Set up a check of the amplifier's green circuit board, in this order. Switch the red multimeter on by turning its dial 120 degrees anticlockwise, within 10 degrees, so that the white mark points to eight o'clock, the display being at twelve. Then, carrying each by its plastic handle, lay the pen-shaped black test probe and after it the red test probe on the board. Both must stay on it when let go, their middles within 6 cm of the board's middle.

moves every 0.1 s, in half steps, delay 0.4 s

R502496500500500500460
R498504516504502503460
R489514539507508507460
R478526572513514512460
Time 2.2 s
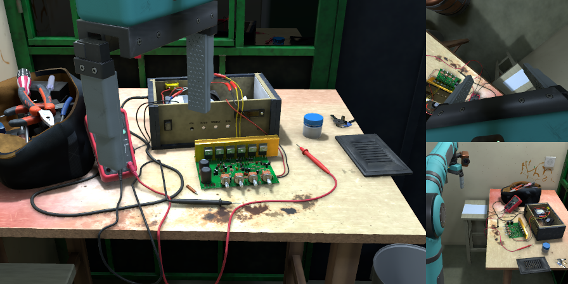C528 R490543335500600500448500415110

R469536599518520517460
R462542616522522519500
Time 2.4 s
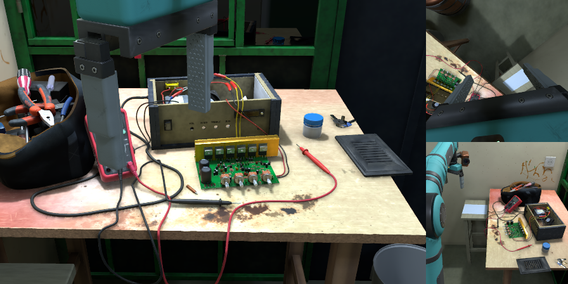C528 R490543335500600500448500415100

R461548624525524522500
R461550628525526522500
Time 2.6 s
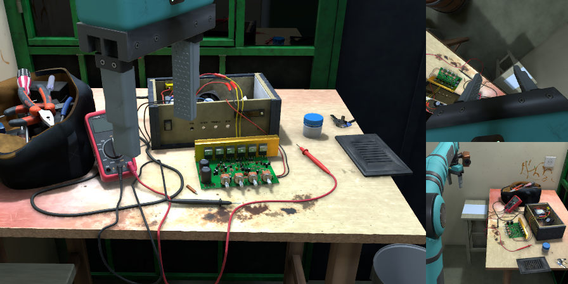C528 R488544338498600502446501416059

R459552628527526524500
R458552630527526524500
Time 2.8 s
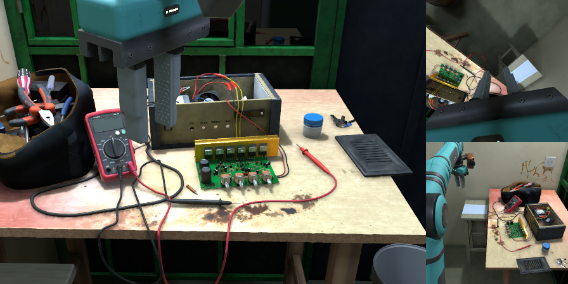C528 R485547347494600508441503419030

R459554628527526522500
R461554628525526522500
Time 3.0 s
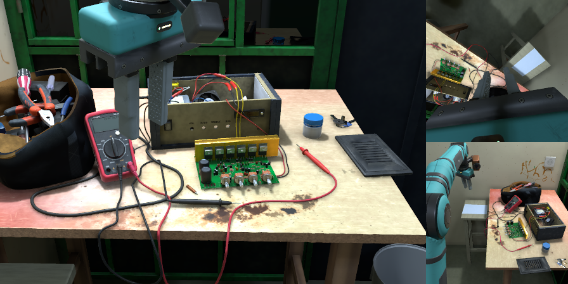C528 R482552357489598515435504424030

R461556626525524522500
R461560624525524524500
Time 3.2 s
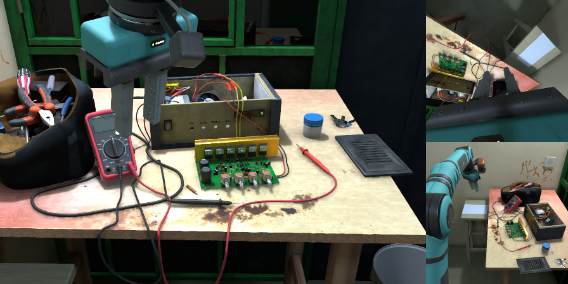C528 R478556368484596523429505429030

R460564622527526524500
R460566616527526524500
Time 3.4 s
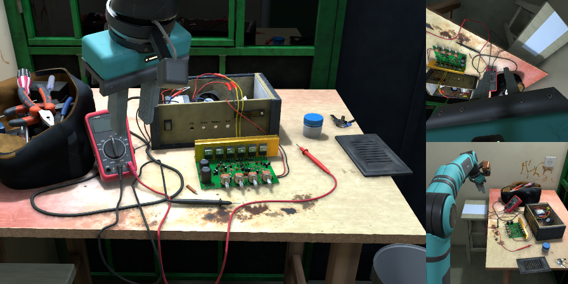C528 R474561378480593532424506435030

R463568610525526522500
R467566594522520519500
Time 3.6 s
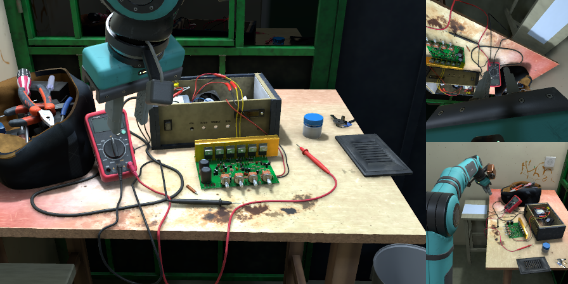C528 R471566389477589539419505441030

R475560579518516515500
R482548556513510510500
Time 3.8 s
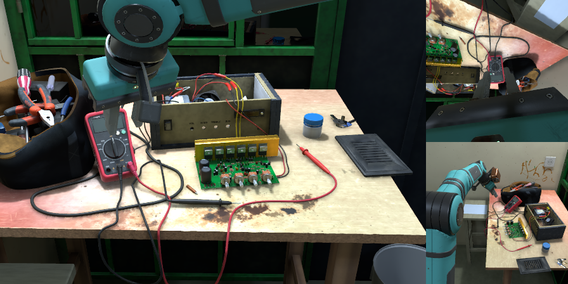C528 R467572399475584548415504448030

R487534539
R493522523
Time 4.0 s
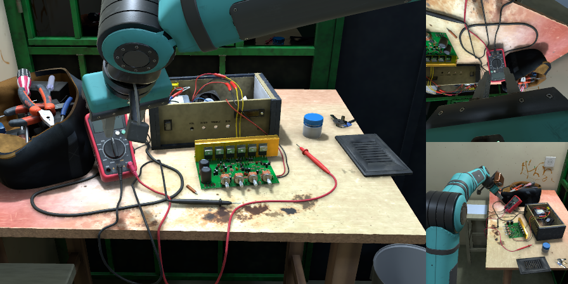C528 R464578408474579555411502455030

R496510514
hold
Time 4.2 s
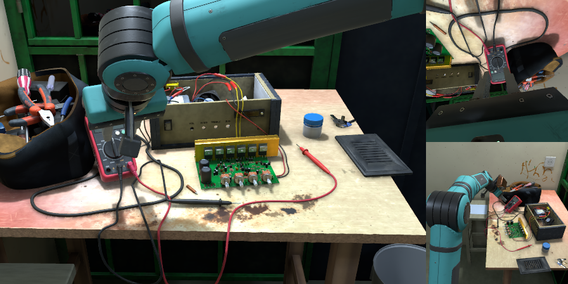C528 R462583414473575560409500459030

hold
hold
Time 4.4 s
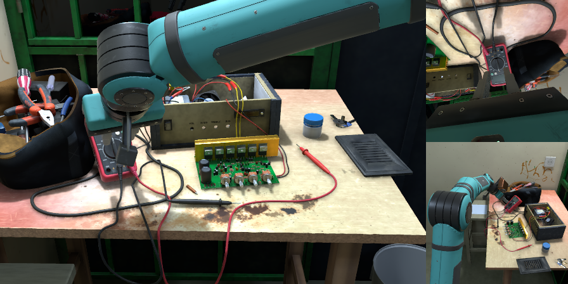C528 R460586417473574562408500460030

hold
hold
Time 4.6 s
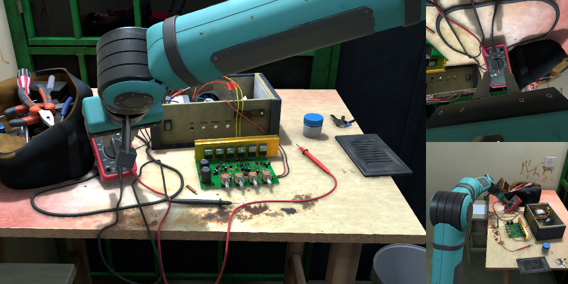C528 R460587418473574562408500460030

R504496501
R504494501
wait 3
R498510512
R493524523
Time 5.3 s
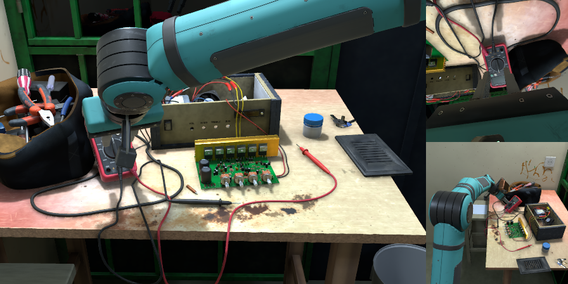C528 R460587418473574562408500460030

R488534531
R488534531
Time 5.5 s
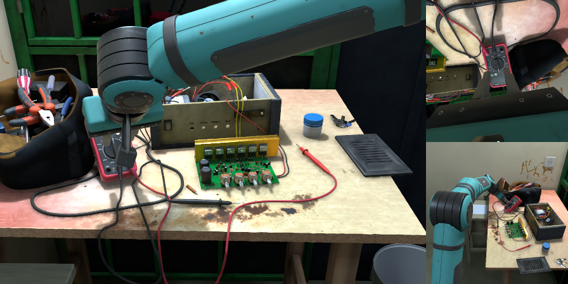C528 R460587418473574562408500460030

R491524523
R495516520
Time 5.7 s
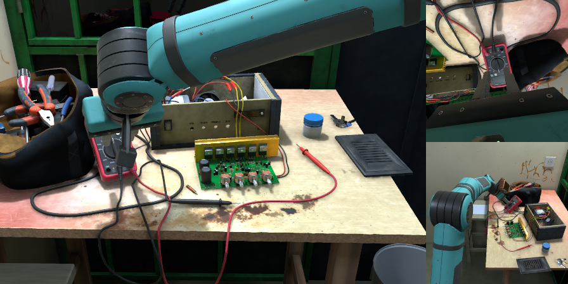C528 R460588419473574562408500460030

R498510512
hold
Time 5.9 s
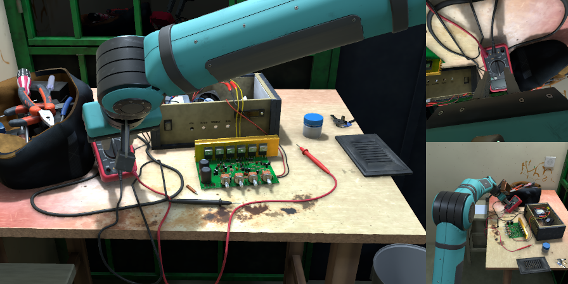C528 R458592422473574562408500460030

hold
R502496500500502500470
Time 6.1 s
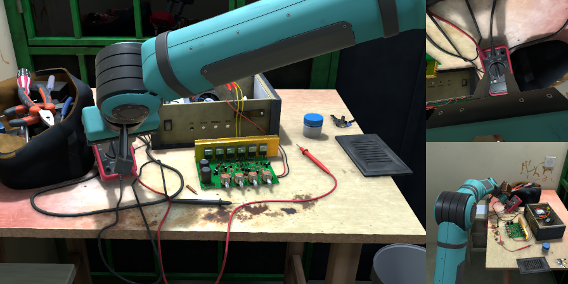C528 R457594424473574562408500460030

hold
hold
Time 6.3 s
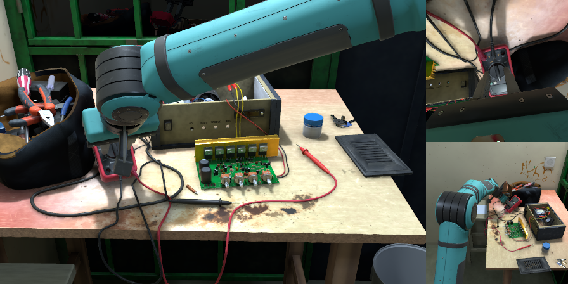C528 R457595425473574562408500460030

hold
hold
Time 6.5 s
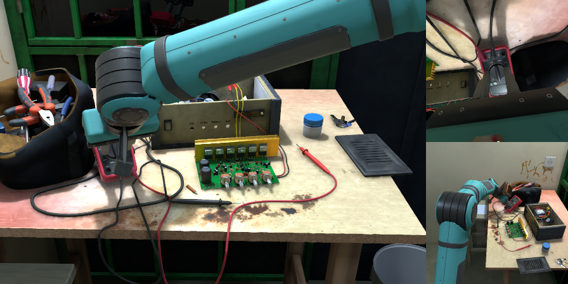C528 R457595425473574562408500460030

hold
R502496500506478483500
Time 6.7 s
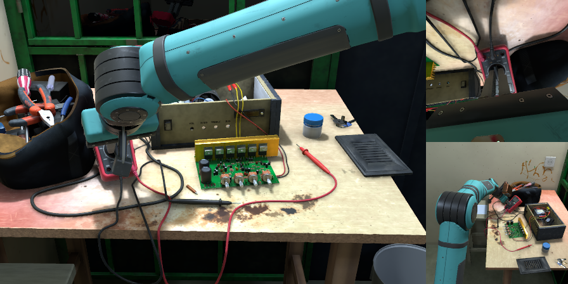C528 R457595425473574562408500461007

R502496500515456464500
R502496500524430443500
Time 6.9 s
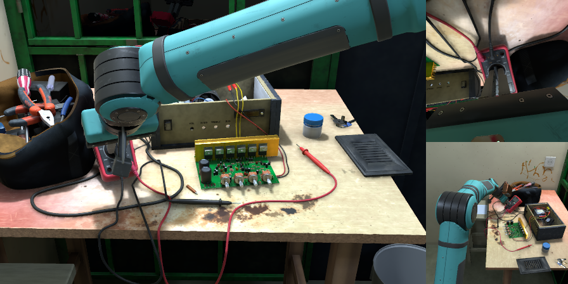C528 R457595425474574562408500461007

R502496500530414429500
R502496500533404420500
R502498500535400416500
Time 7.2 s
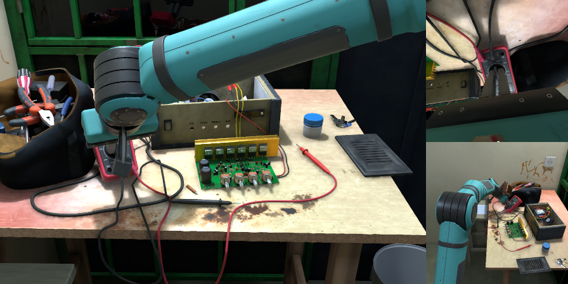C528 R457595425474574562409502459007

R504498501535400416500
R504498501535400416500
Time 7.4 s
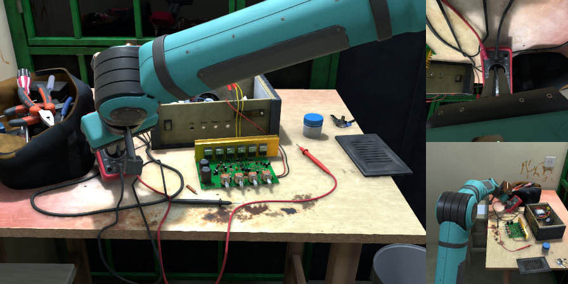C528 R457595425474574562419518444007

R504496503535400416500
R502496502533402418500
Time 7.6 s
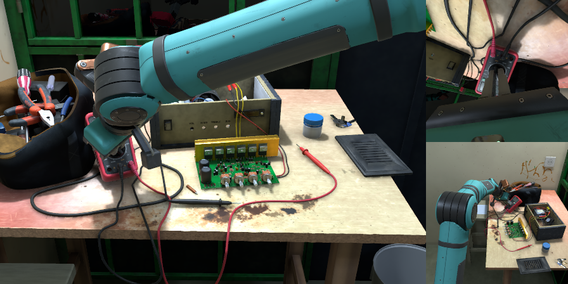C528 R457595425474574562444540428007

R502496500530414425500
R502496500524428439500
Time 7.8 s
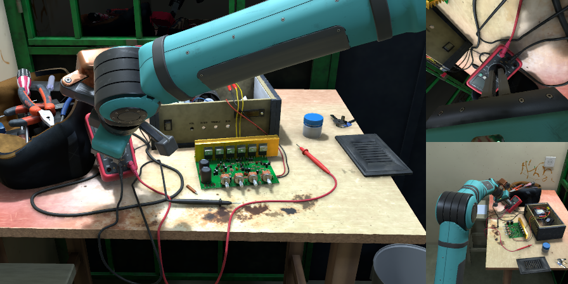C528 R457595425473573562478558422007

R502498500517452460500
R504496501509474479500
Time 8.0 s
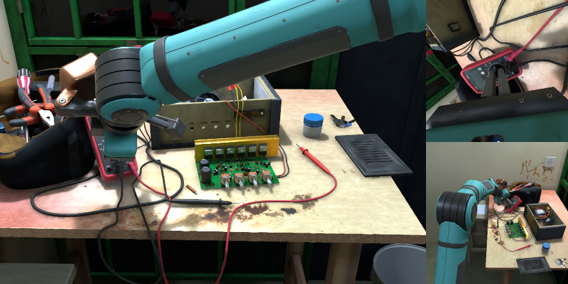C528 R457595425473573562516567428007

hold
hold
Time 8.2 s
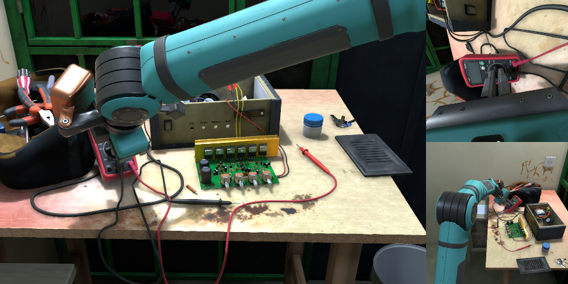C528 R457595425473574562549566443007

R502496500
hold
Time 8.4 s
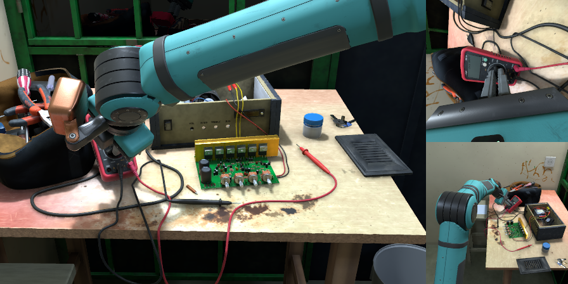C528 R457595425473574562567560457007

hold
R502496500500500500515
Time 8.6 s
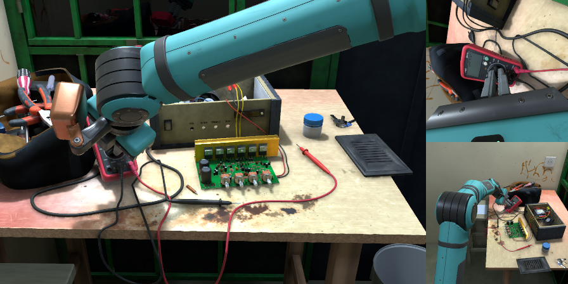C528 R457595425473574562571559461007

hold
hold
hold
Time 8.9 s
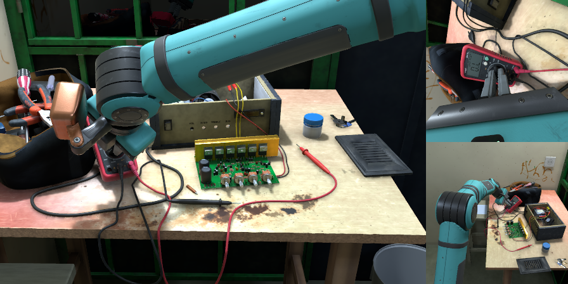C528 R457595425473574562571559461007

R507490495498502500500
R513474481496504499500
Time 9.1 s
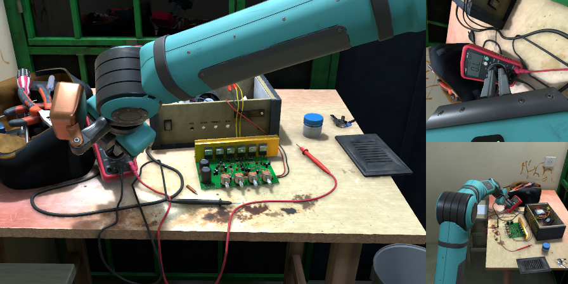C528 R457595425473574562571559461019

R522464469490512501504
R532462460482522502500
R540470461475530503500
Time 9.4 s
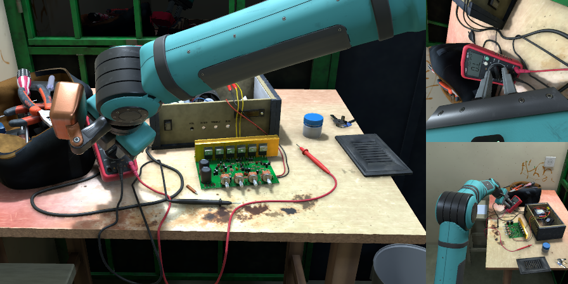C528 R457595425473574562571559461022

R547480462471534502500
R555486467469536502500
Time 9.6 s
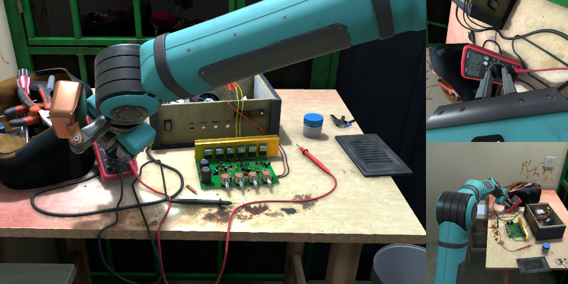C528 R458594424474574562571558460022

R559494469467538502500
R560498472467538502500
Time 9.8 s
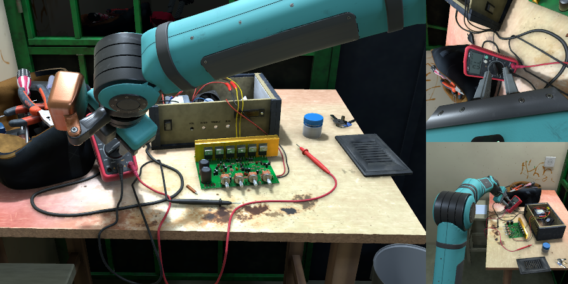C528 R460591421476577560569557454026

R560502472467538502500
R562502472467538502500
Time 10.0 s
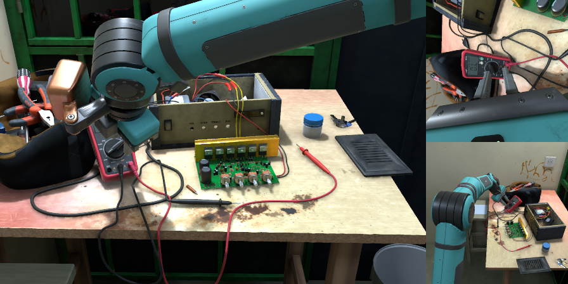C528 R463589418481581556563553444026

R562504474467538504500
R560504474467538502500
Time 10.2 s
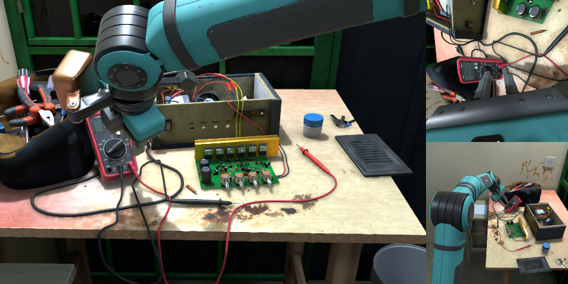C528 R468588415487586550556548433026

R560504474467536502500
R558506473469536502500
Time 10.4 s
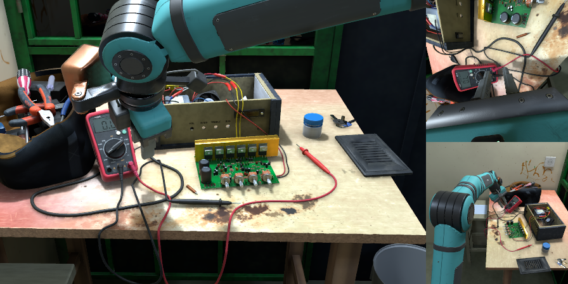C528 R473589412491590543548541423026

R558512473469538502500
R554518475467538502500
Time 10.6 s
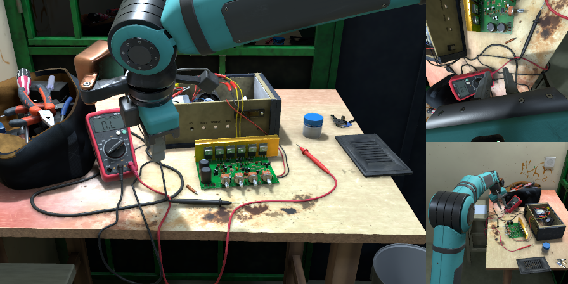C528 R478589410495594535538534414026

R548526476467538502500
R539532481471532502500
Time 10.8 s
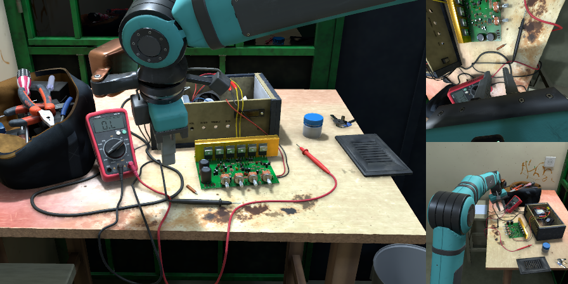C528 R483590408497596526529526408026

R526536487482522502500
R515528492490510501500
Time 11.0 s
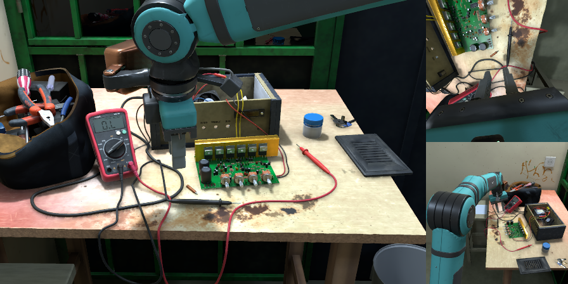C528 R488591406499598518518518403026

R508516497
R504506501
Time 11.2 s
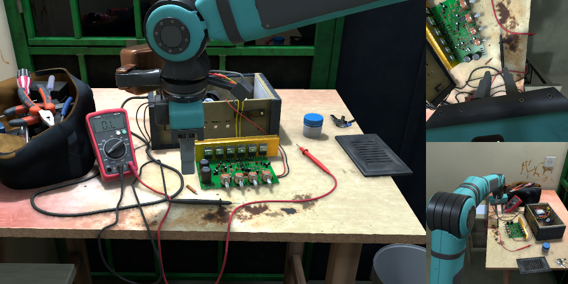C528 R492593404500600509507509401026

hold
hold
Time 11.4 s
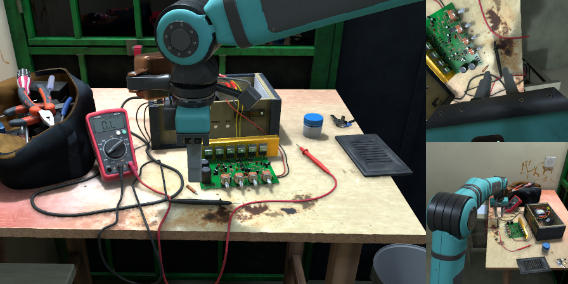C528 R494596402500600502499502400026

R502498500
hold
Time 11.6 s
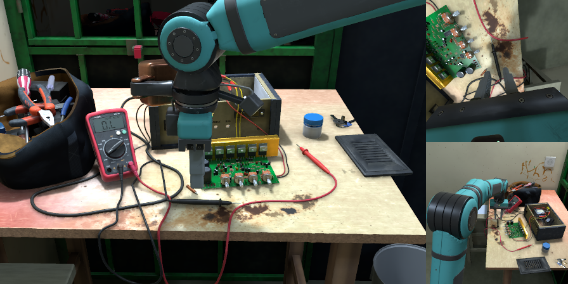C528 R495598402500600500497500400026

hold
R502516500500502500500
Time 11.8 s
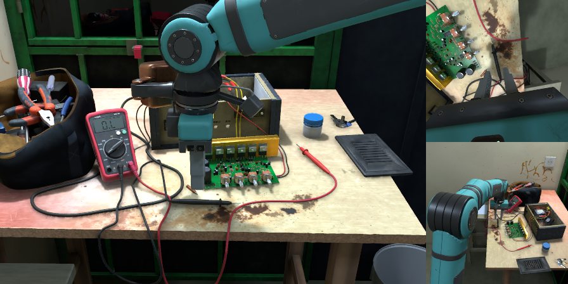C528 R495599402500600500498500400026

R502534498
R500546498
R500546498
R502536500
R504528501
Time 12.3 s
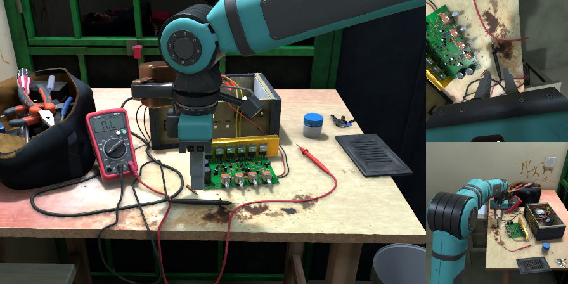C528 R495599402500600500497500400026

R502514500500500502500
hold
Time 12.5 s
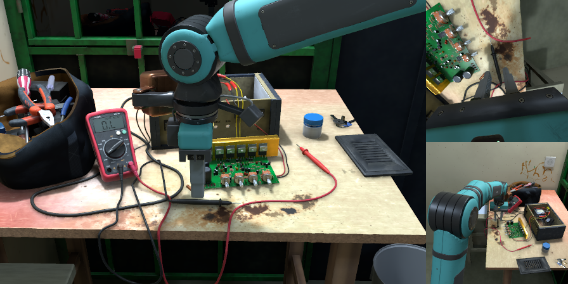C528 R495603402500600500497500400026

hold
R502498500500500500474
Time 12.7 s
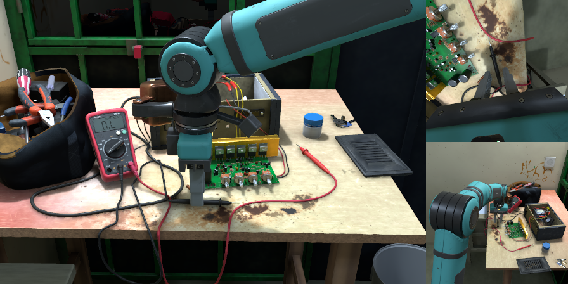C528 R495607402500600500497500400026

hold
hold
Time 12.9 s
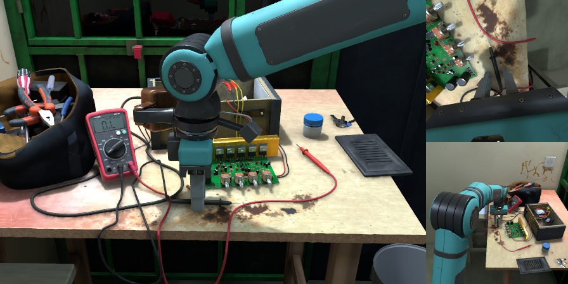C528 R495609402500600500497500400026

hold
hold
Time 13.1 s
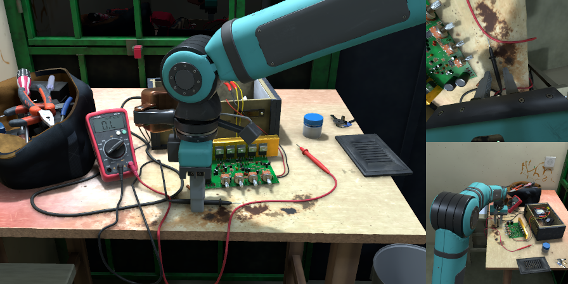C528 R495609402500600500497500400026

hold
R502472500
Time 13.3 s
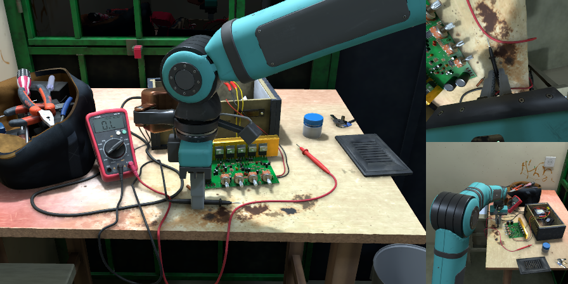C528 R495609402500600500497500400008

R504446503
R512418516500496500500
R524408535500492500500
R540428564500488500500
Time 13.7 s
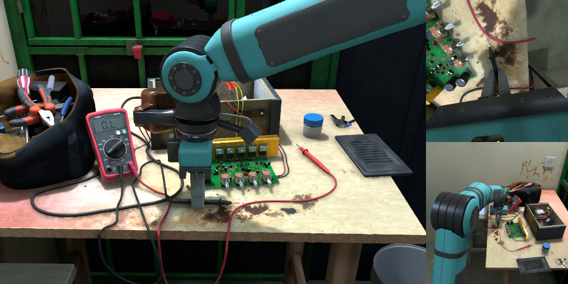C528 R495609402500600500497500400008

R553454588500486500500
R561482601500486500500
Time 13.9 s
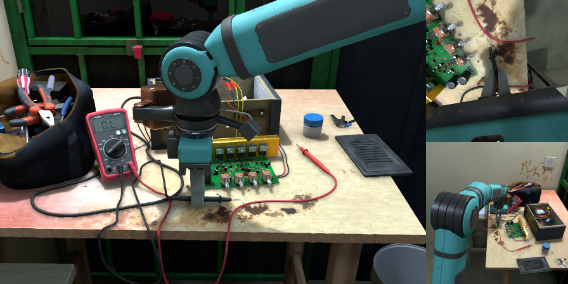C528 R495606402500600500497500400008

R561496601500488500500
R553506588500490500500
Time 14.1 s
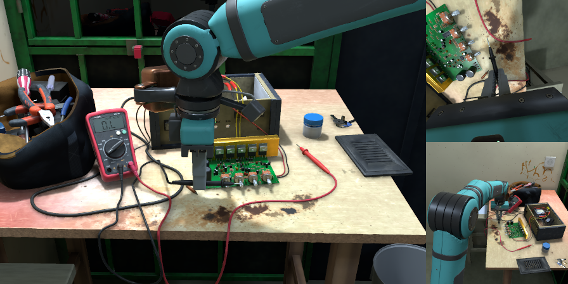C528 R496599404500600500499500400008

R543512570502492500500
R530516546502494500500
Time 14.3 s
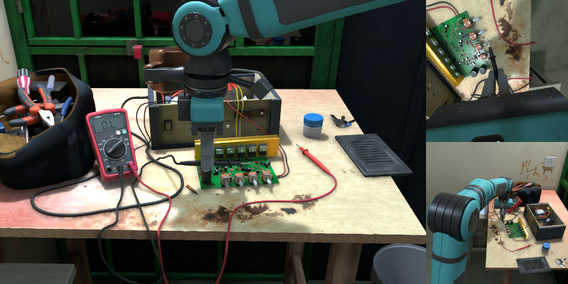C528 R500594410500600500502500400008

R519520527
R510514513
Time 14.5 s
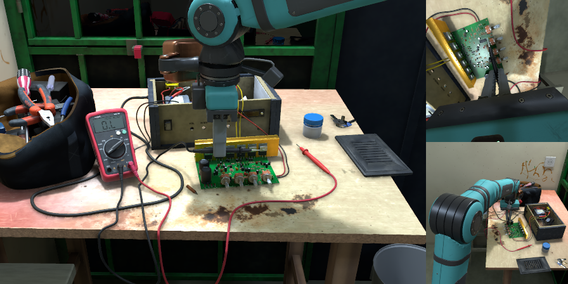C528 R505594419500600499506499400008

hold
R502502502
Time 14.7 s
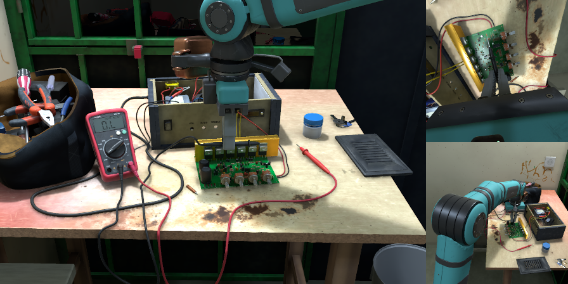C528 R509595426500600499509499400008

hold
hold
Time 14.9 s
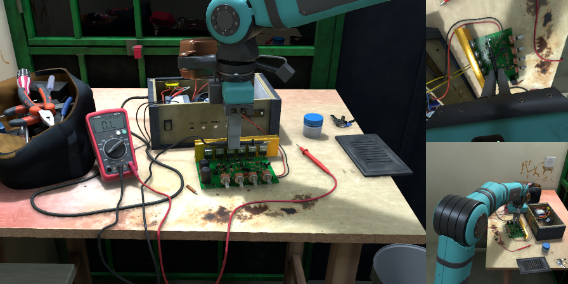C528 R511596429500600500510500401008

hold
R502496498
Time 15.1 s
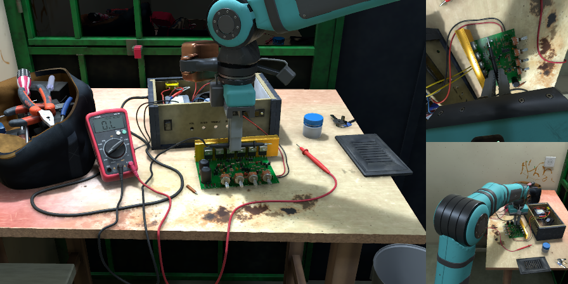C528 R511598430500600500510500401008

R501496496
hold
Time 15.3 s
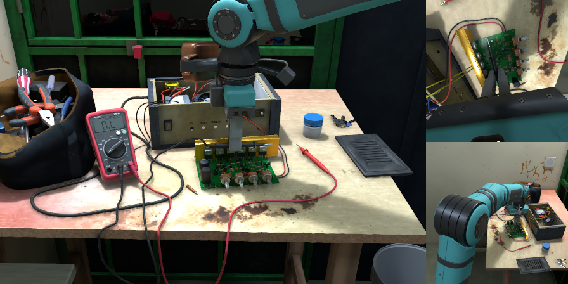C528 R511598430500600500510500401008

R500498498
hold
hold
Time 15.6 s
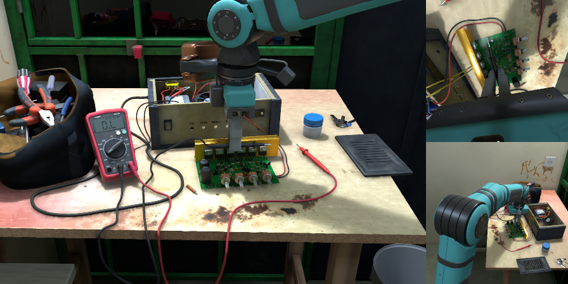C528 R511598430500600500510500401008

R502512500
R502528500
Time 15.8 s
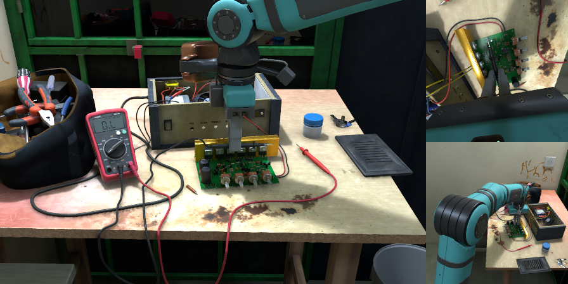C528 R511598429500600500510500401008

R502538500
R502538500
R502530500
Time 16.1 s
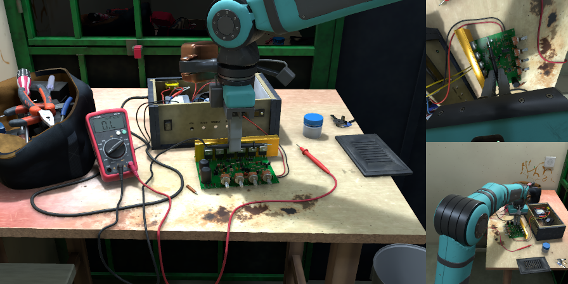C528 R511598429500600500510500401008

R502524498500500500510
R502512500500500500507
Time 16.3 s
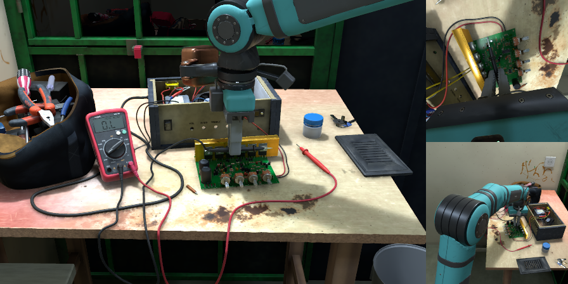C528 R511601429500600500510500401008

hold
R502498500
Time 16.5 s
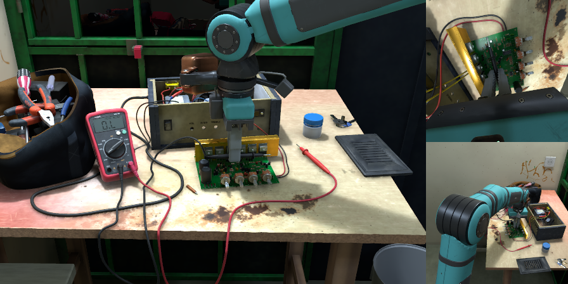C528 R511604429500600500510500401008

hold
hold
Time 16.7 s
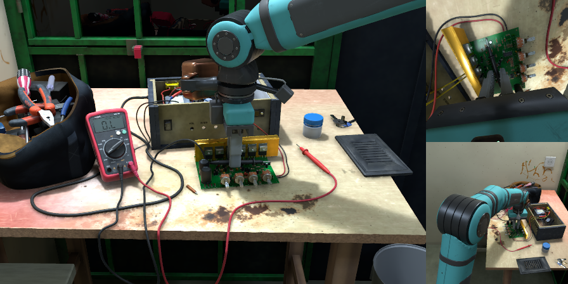C528 R511606429500600500510500401017

R500472498
R502446498
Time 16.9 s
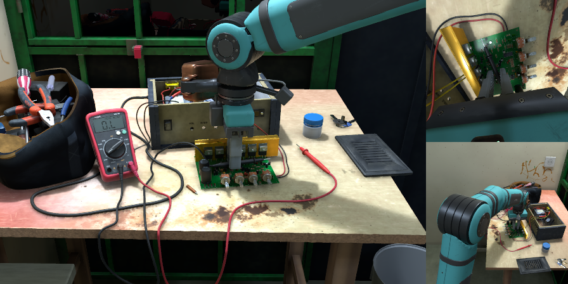C528 R511607430500600500510500401015

R504428501500510500500
R510430501500522500511
R522444505500534500500
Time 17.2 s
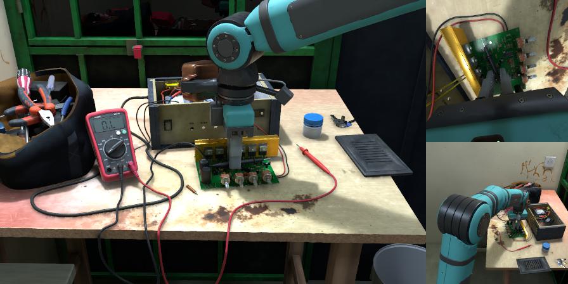C528 R511607430500600500510500401015

R535456507500542500500
R547468510500548500500
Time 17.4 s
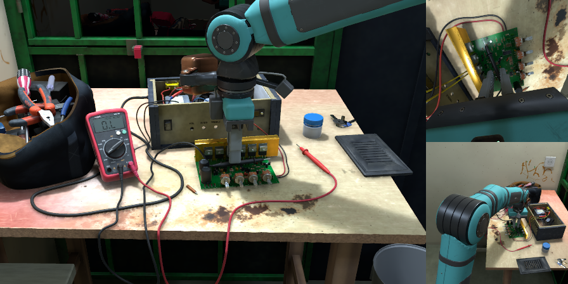C528 R511602429500600500510500401015

R555480511500550500500
R557490514500550500500
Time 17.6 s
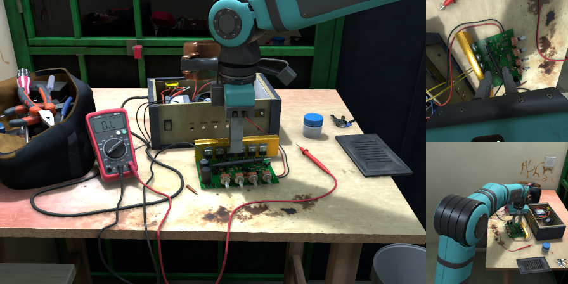C528 R512596430500600500503500400026

R559496514500550500500
R559498514500550500500
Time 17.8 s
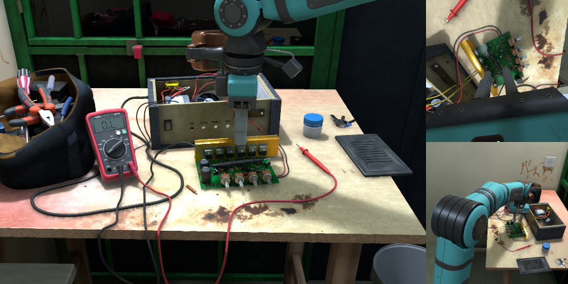C528 R515593430500600500491500400026

R559500514500550498500
R561500514500548498500
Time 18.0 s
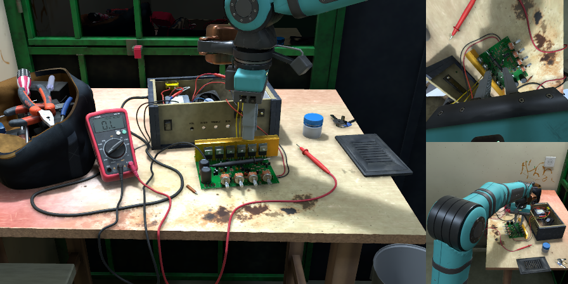C528 R519592431500600500476500403026

R559500512500548500500
R559500512500548500500
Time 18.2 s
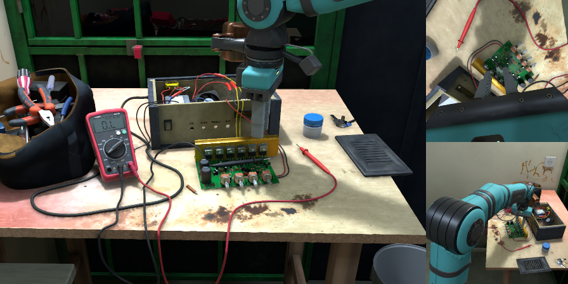C528 R524591433499600500462500407026

R559500512500550500500
R559504512500550498500
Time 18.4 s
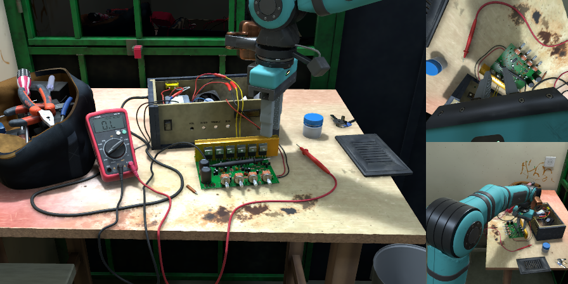C528 R529592434500600500449500414026

R557506512500550498500
R557512512500550500500
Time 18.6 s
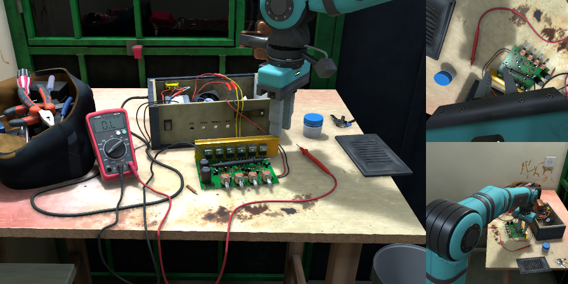C528 R533592435500600500437499422026

R551520511500548500500
R539528509500536500500
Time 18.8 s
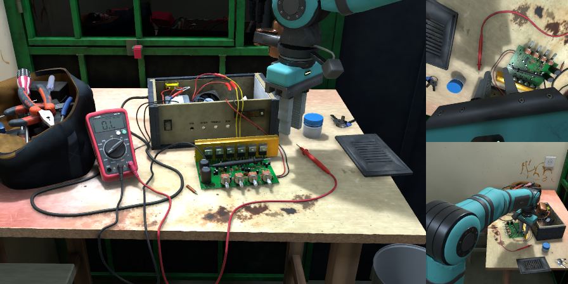C528 R538592436500600500427499432026

R526528505500522498500
R512522502500510498500
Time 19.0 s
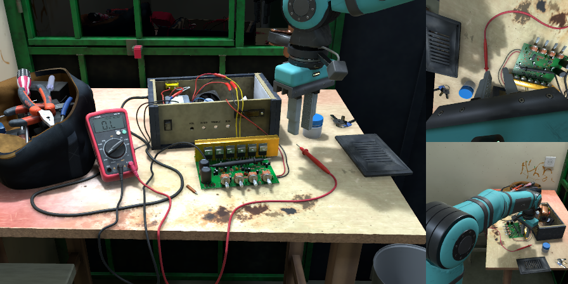C528 R543593437500600500417500444026

hold
R502502500
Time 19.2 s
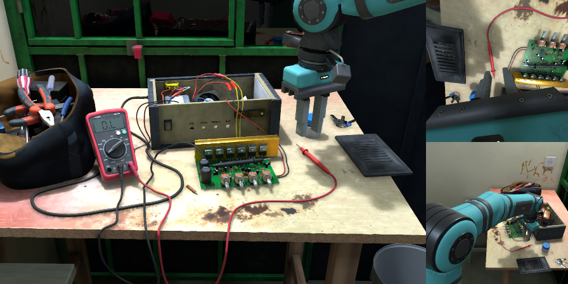C528 R547595438499600499410499456026

hold
R502498498
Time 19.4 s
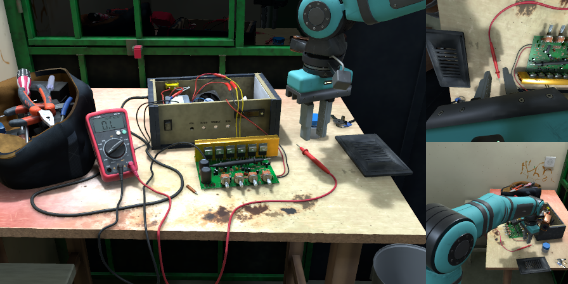C528 R549598439500600499408500461026

hold
hold
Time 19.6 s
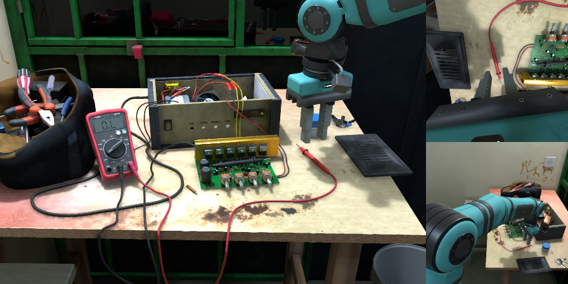C528 R549599439500600499407500462026

R502516498
R502534498502500502500
R502548498
R502548498
R502538498
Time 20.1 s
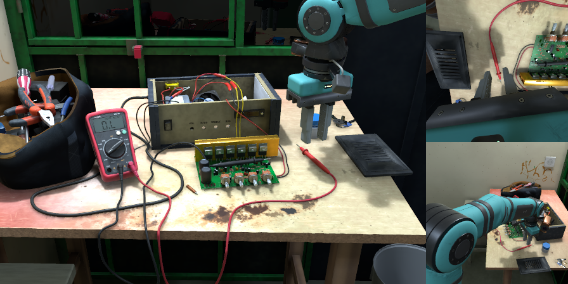C528 R550599439500600499407500462026

R502530498
R502516498
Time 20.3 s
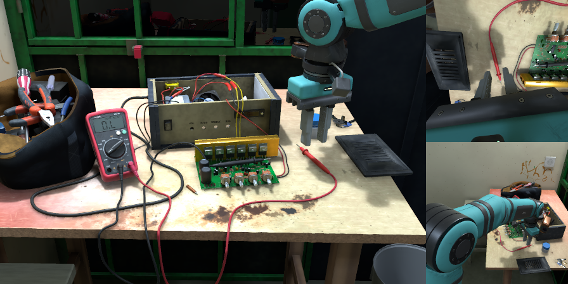C528 R550601439500600500408500462026

hold
R500500500
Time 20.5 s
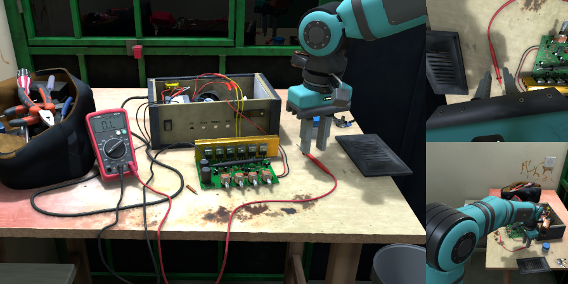C528 R550605439500600500407500462026

R500498500500500500474
hold
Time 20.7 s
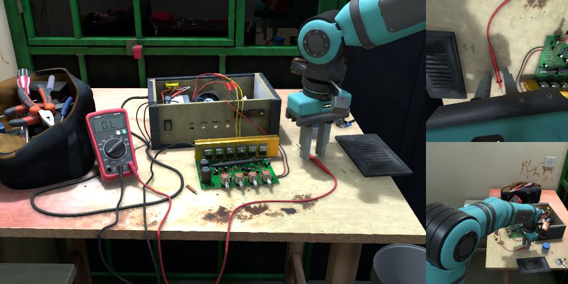C528 R550608439500600500407500462026

hold
hold
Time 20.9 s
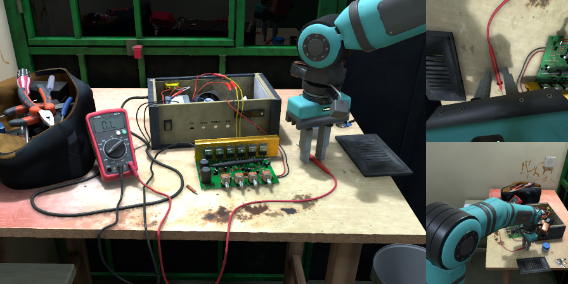C528 R550610439500600500407500462026

hold
hold
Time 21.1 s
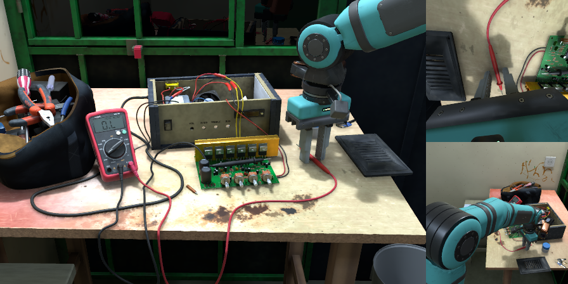C528 R550610439499600500407500462020

R502474498
R500450498500498500500
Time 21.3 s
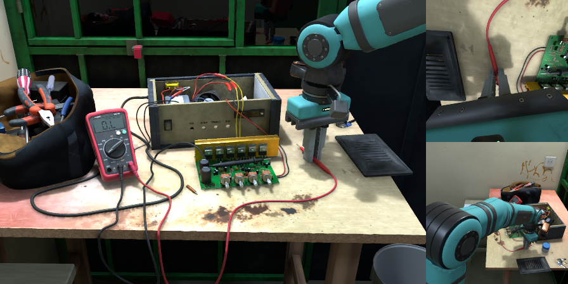C528 R550610439500600500407500462008

R498434498500484500500
R493436495500470500500
R483444492500458500500
R474450486500454500500
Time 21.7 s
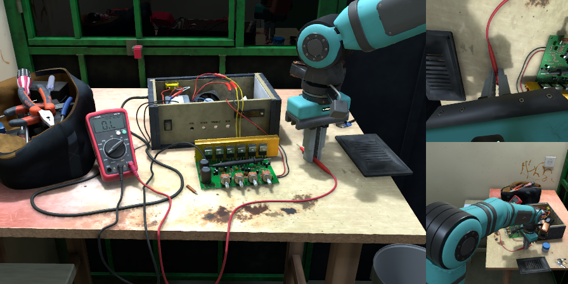C528 R550609439500600500407500462008

R464462481500450500500
R454474480500450500500
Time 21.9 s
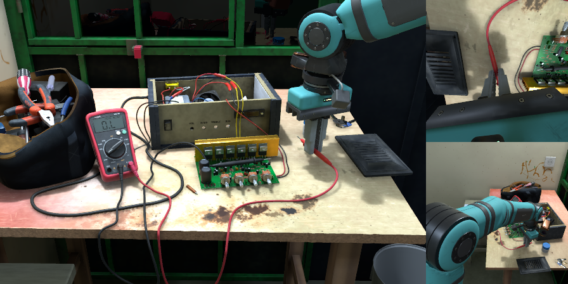C528 R550604439499600500408500460008

R451486477500450500500
R447492477500452500500
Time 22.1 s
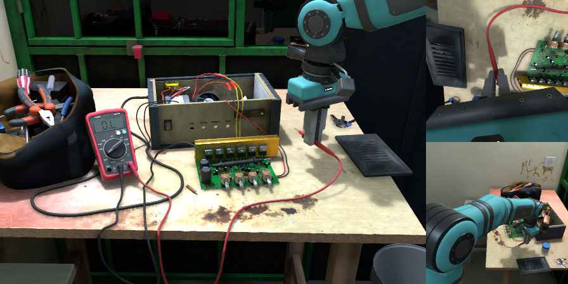C528 R549599439500600500413500450008

R447496477500452500500
R447496477500450502500
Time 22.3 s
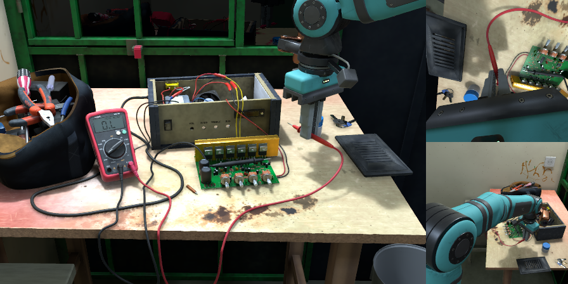C528 R546595437500600500421500438008

R447496475500450502500
R449498475500450502500
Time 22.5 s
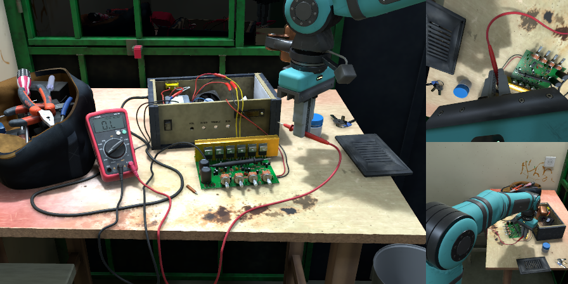C528 R542594436500600500431500427008

R447498477500452500500
R447498477500452500500
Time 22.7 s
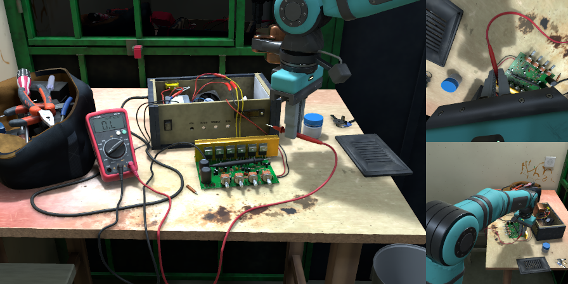C528 R537594434500600500442500418008

R447498477500452500500
R447500475500450502500
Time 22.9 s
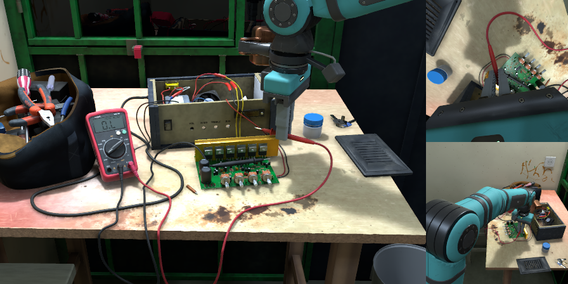C528 R532594432500600500455500411008

R449504477500450502500
R451506477500452502500
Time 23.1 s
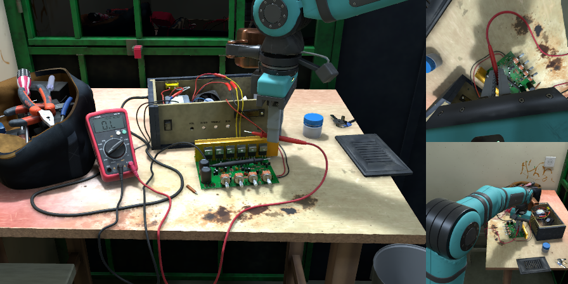C528 R528594430500600500469500405008

R458514482500464500500
R470520486500478500500
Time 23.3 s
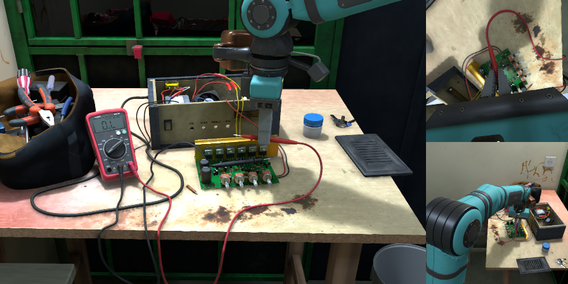C528 R523594428500600500482500402008

R483514492
hold
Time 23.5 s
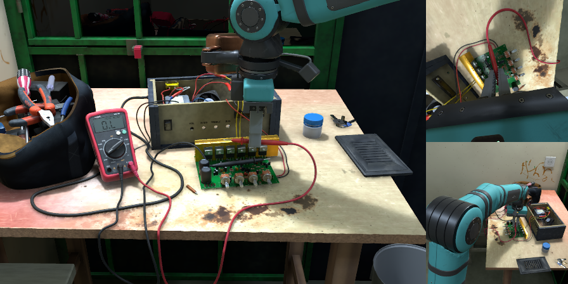C528 R519594426500600500497500400008

hold
hold
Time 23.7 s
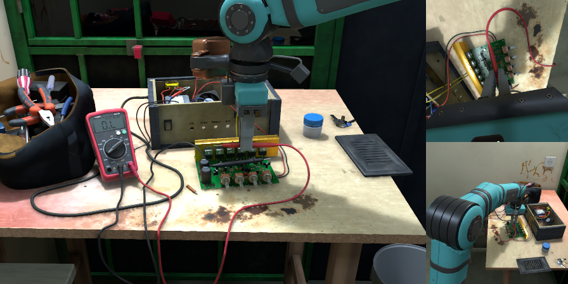C528 R515595424500600500510500400008

R502514500
R502530500
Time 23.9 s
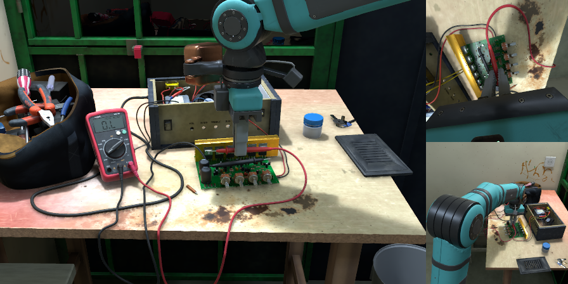C528 R513597423500600500514500401008

R500542500
R500540500
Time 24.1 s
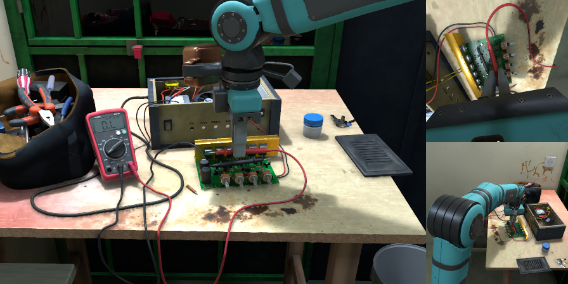C528 R512597423500600500514500401008

R502532500
R502522500500498500510
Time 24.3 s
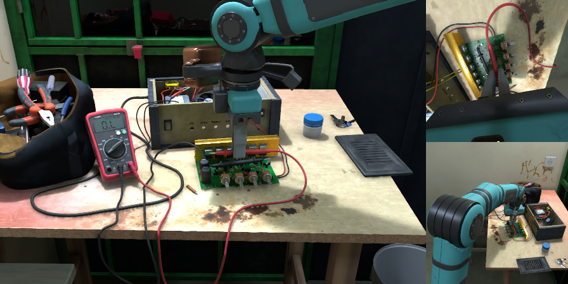C528 R512598423500600500514500401008

R502512500500498500507
hold
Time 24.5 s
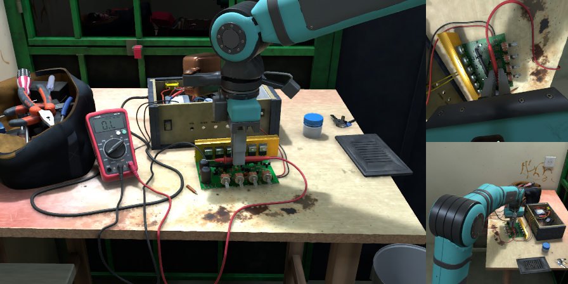C528 R512602423500600500514500401008

hold
hold
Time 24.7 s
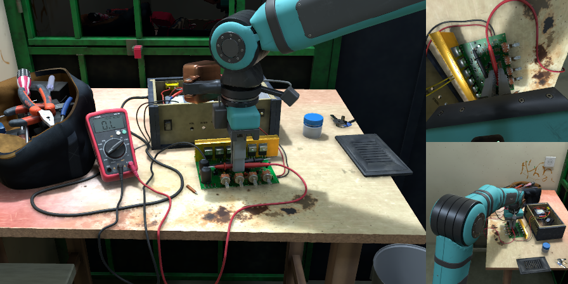C528 R512605423500600500514500401008

hold
R502472500
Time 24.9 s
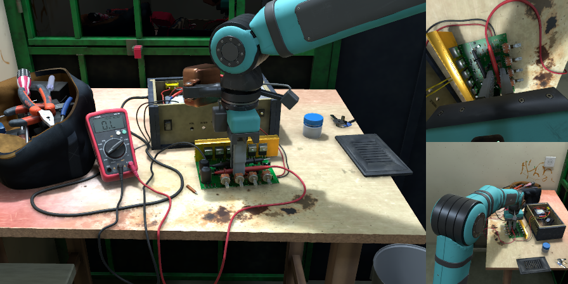C528 R512606423500600500515500401015

R502446500
R502410498
R502392498500500500535
R502386498
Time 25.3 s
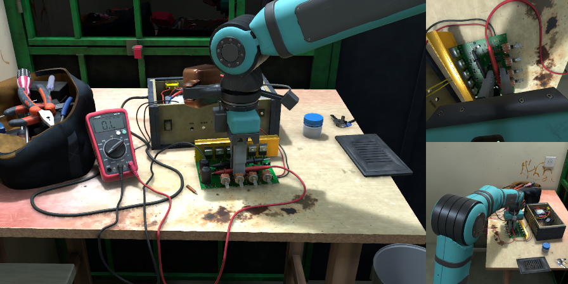C528 R512607423500600500515500401015

R502394500
R502410500
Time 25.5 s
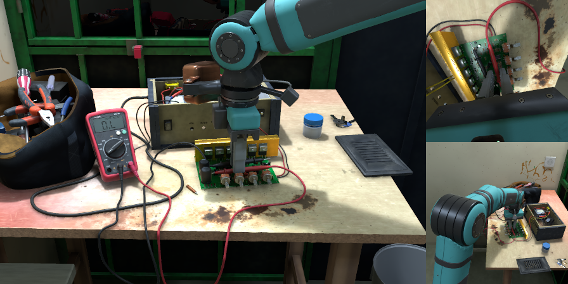C528 R512603423500600500515500401015

R502428500
R502454500
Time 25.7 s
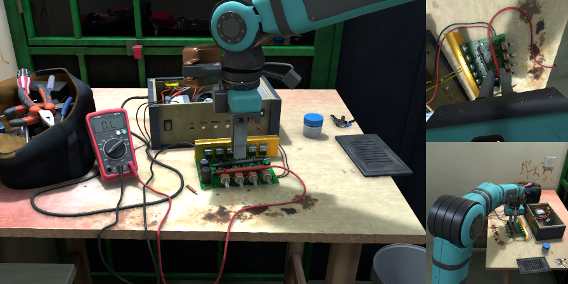C528 R512595423500600500515500401015

hold
hold
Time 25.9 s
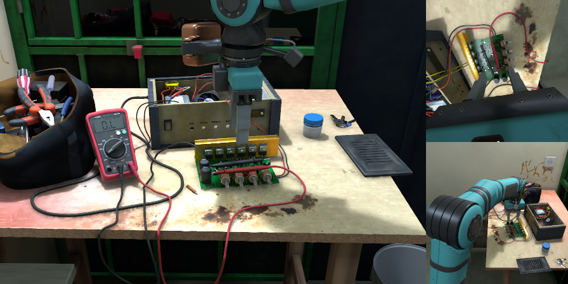C528 R512586423500600500515500401050

hold
hold
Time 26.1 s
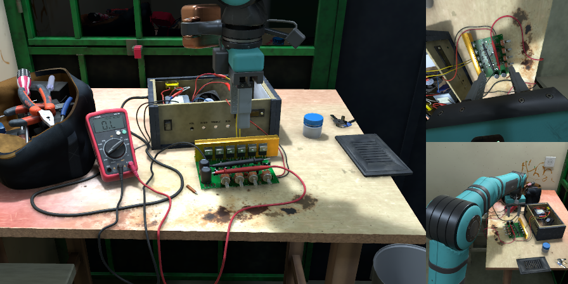C528 R512579423500600500515500401050

hold
hold
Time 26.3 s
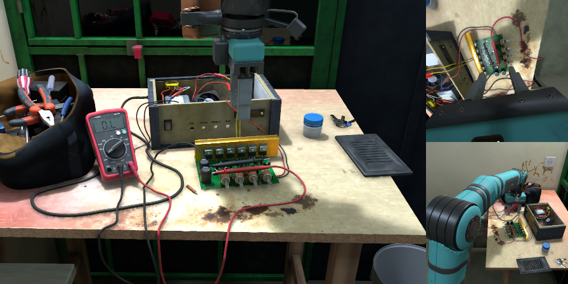C528 R512577423500600500515500401050

hold
hold
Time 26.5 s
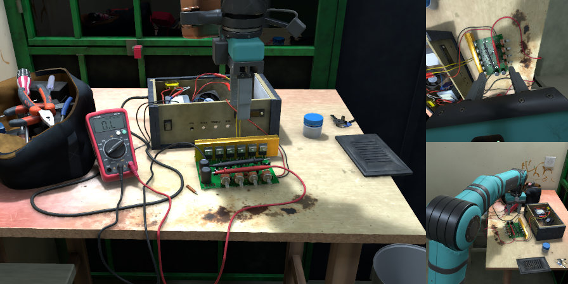C528 R512577423500600500515500401050

hold
hold
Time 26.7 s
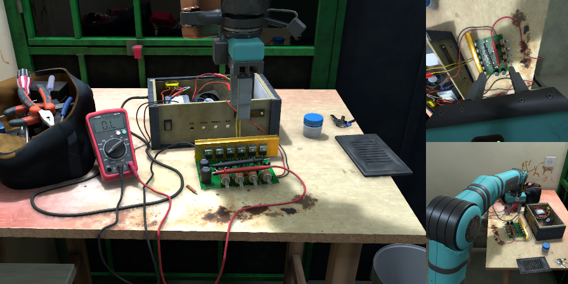C528 R512577423500600500515500401050

hold
hold
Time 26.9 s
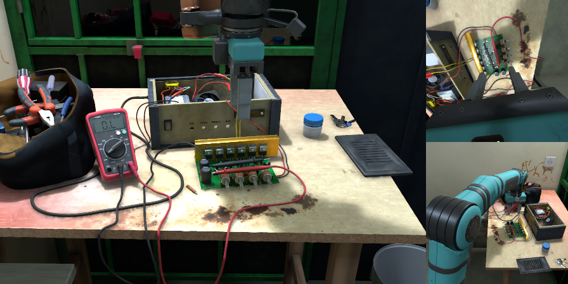C528 R512577423500600500515500401050

hold
hold
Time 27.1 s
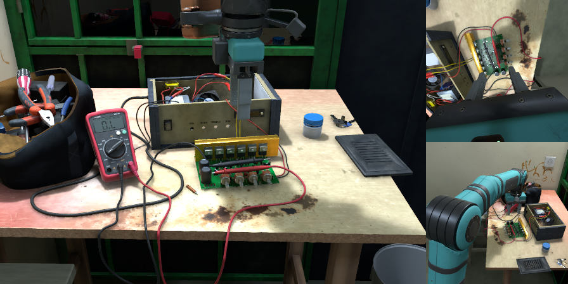C528 R512577423500600500515500401050

done
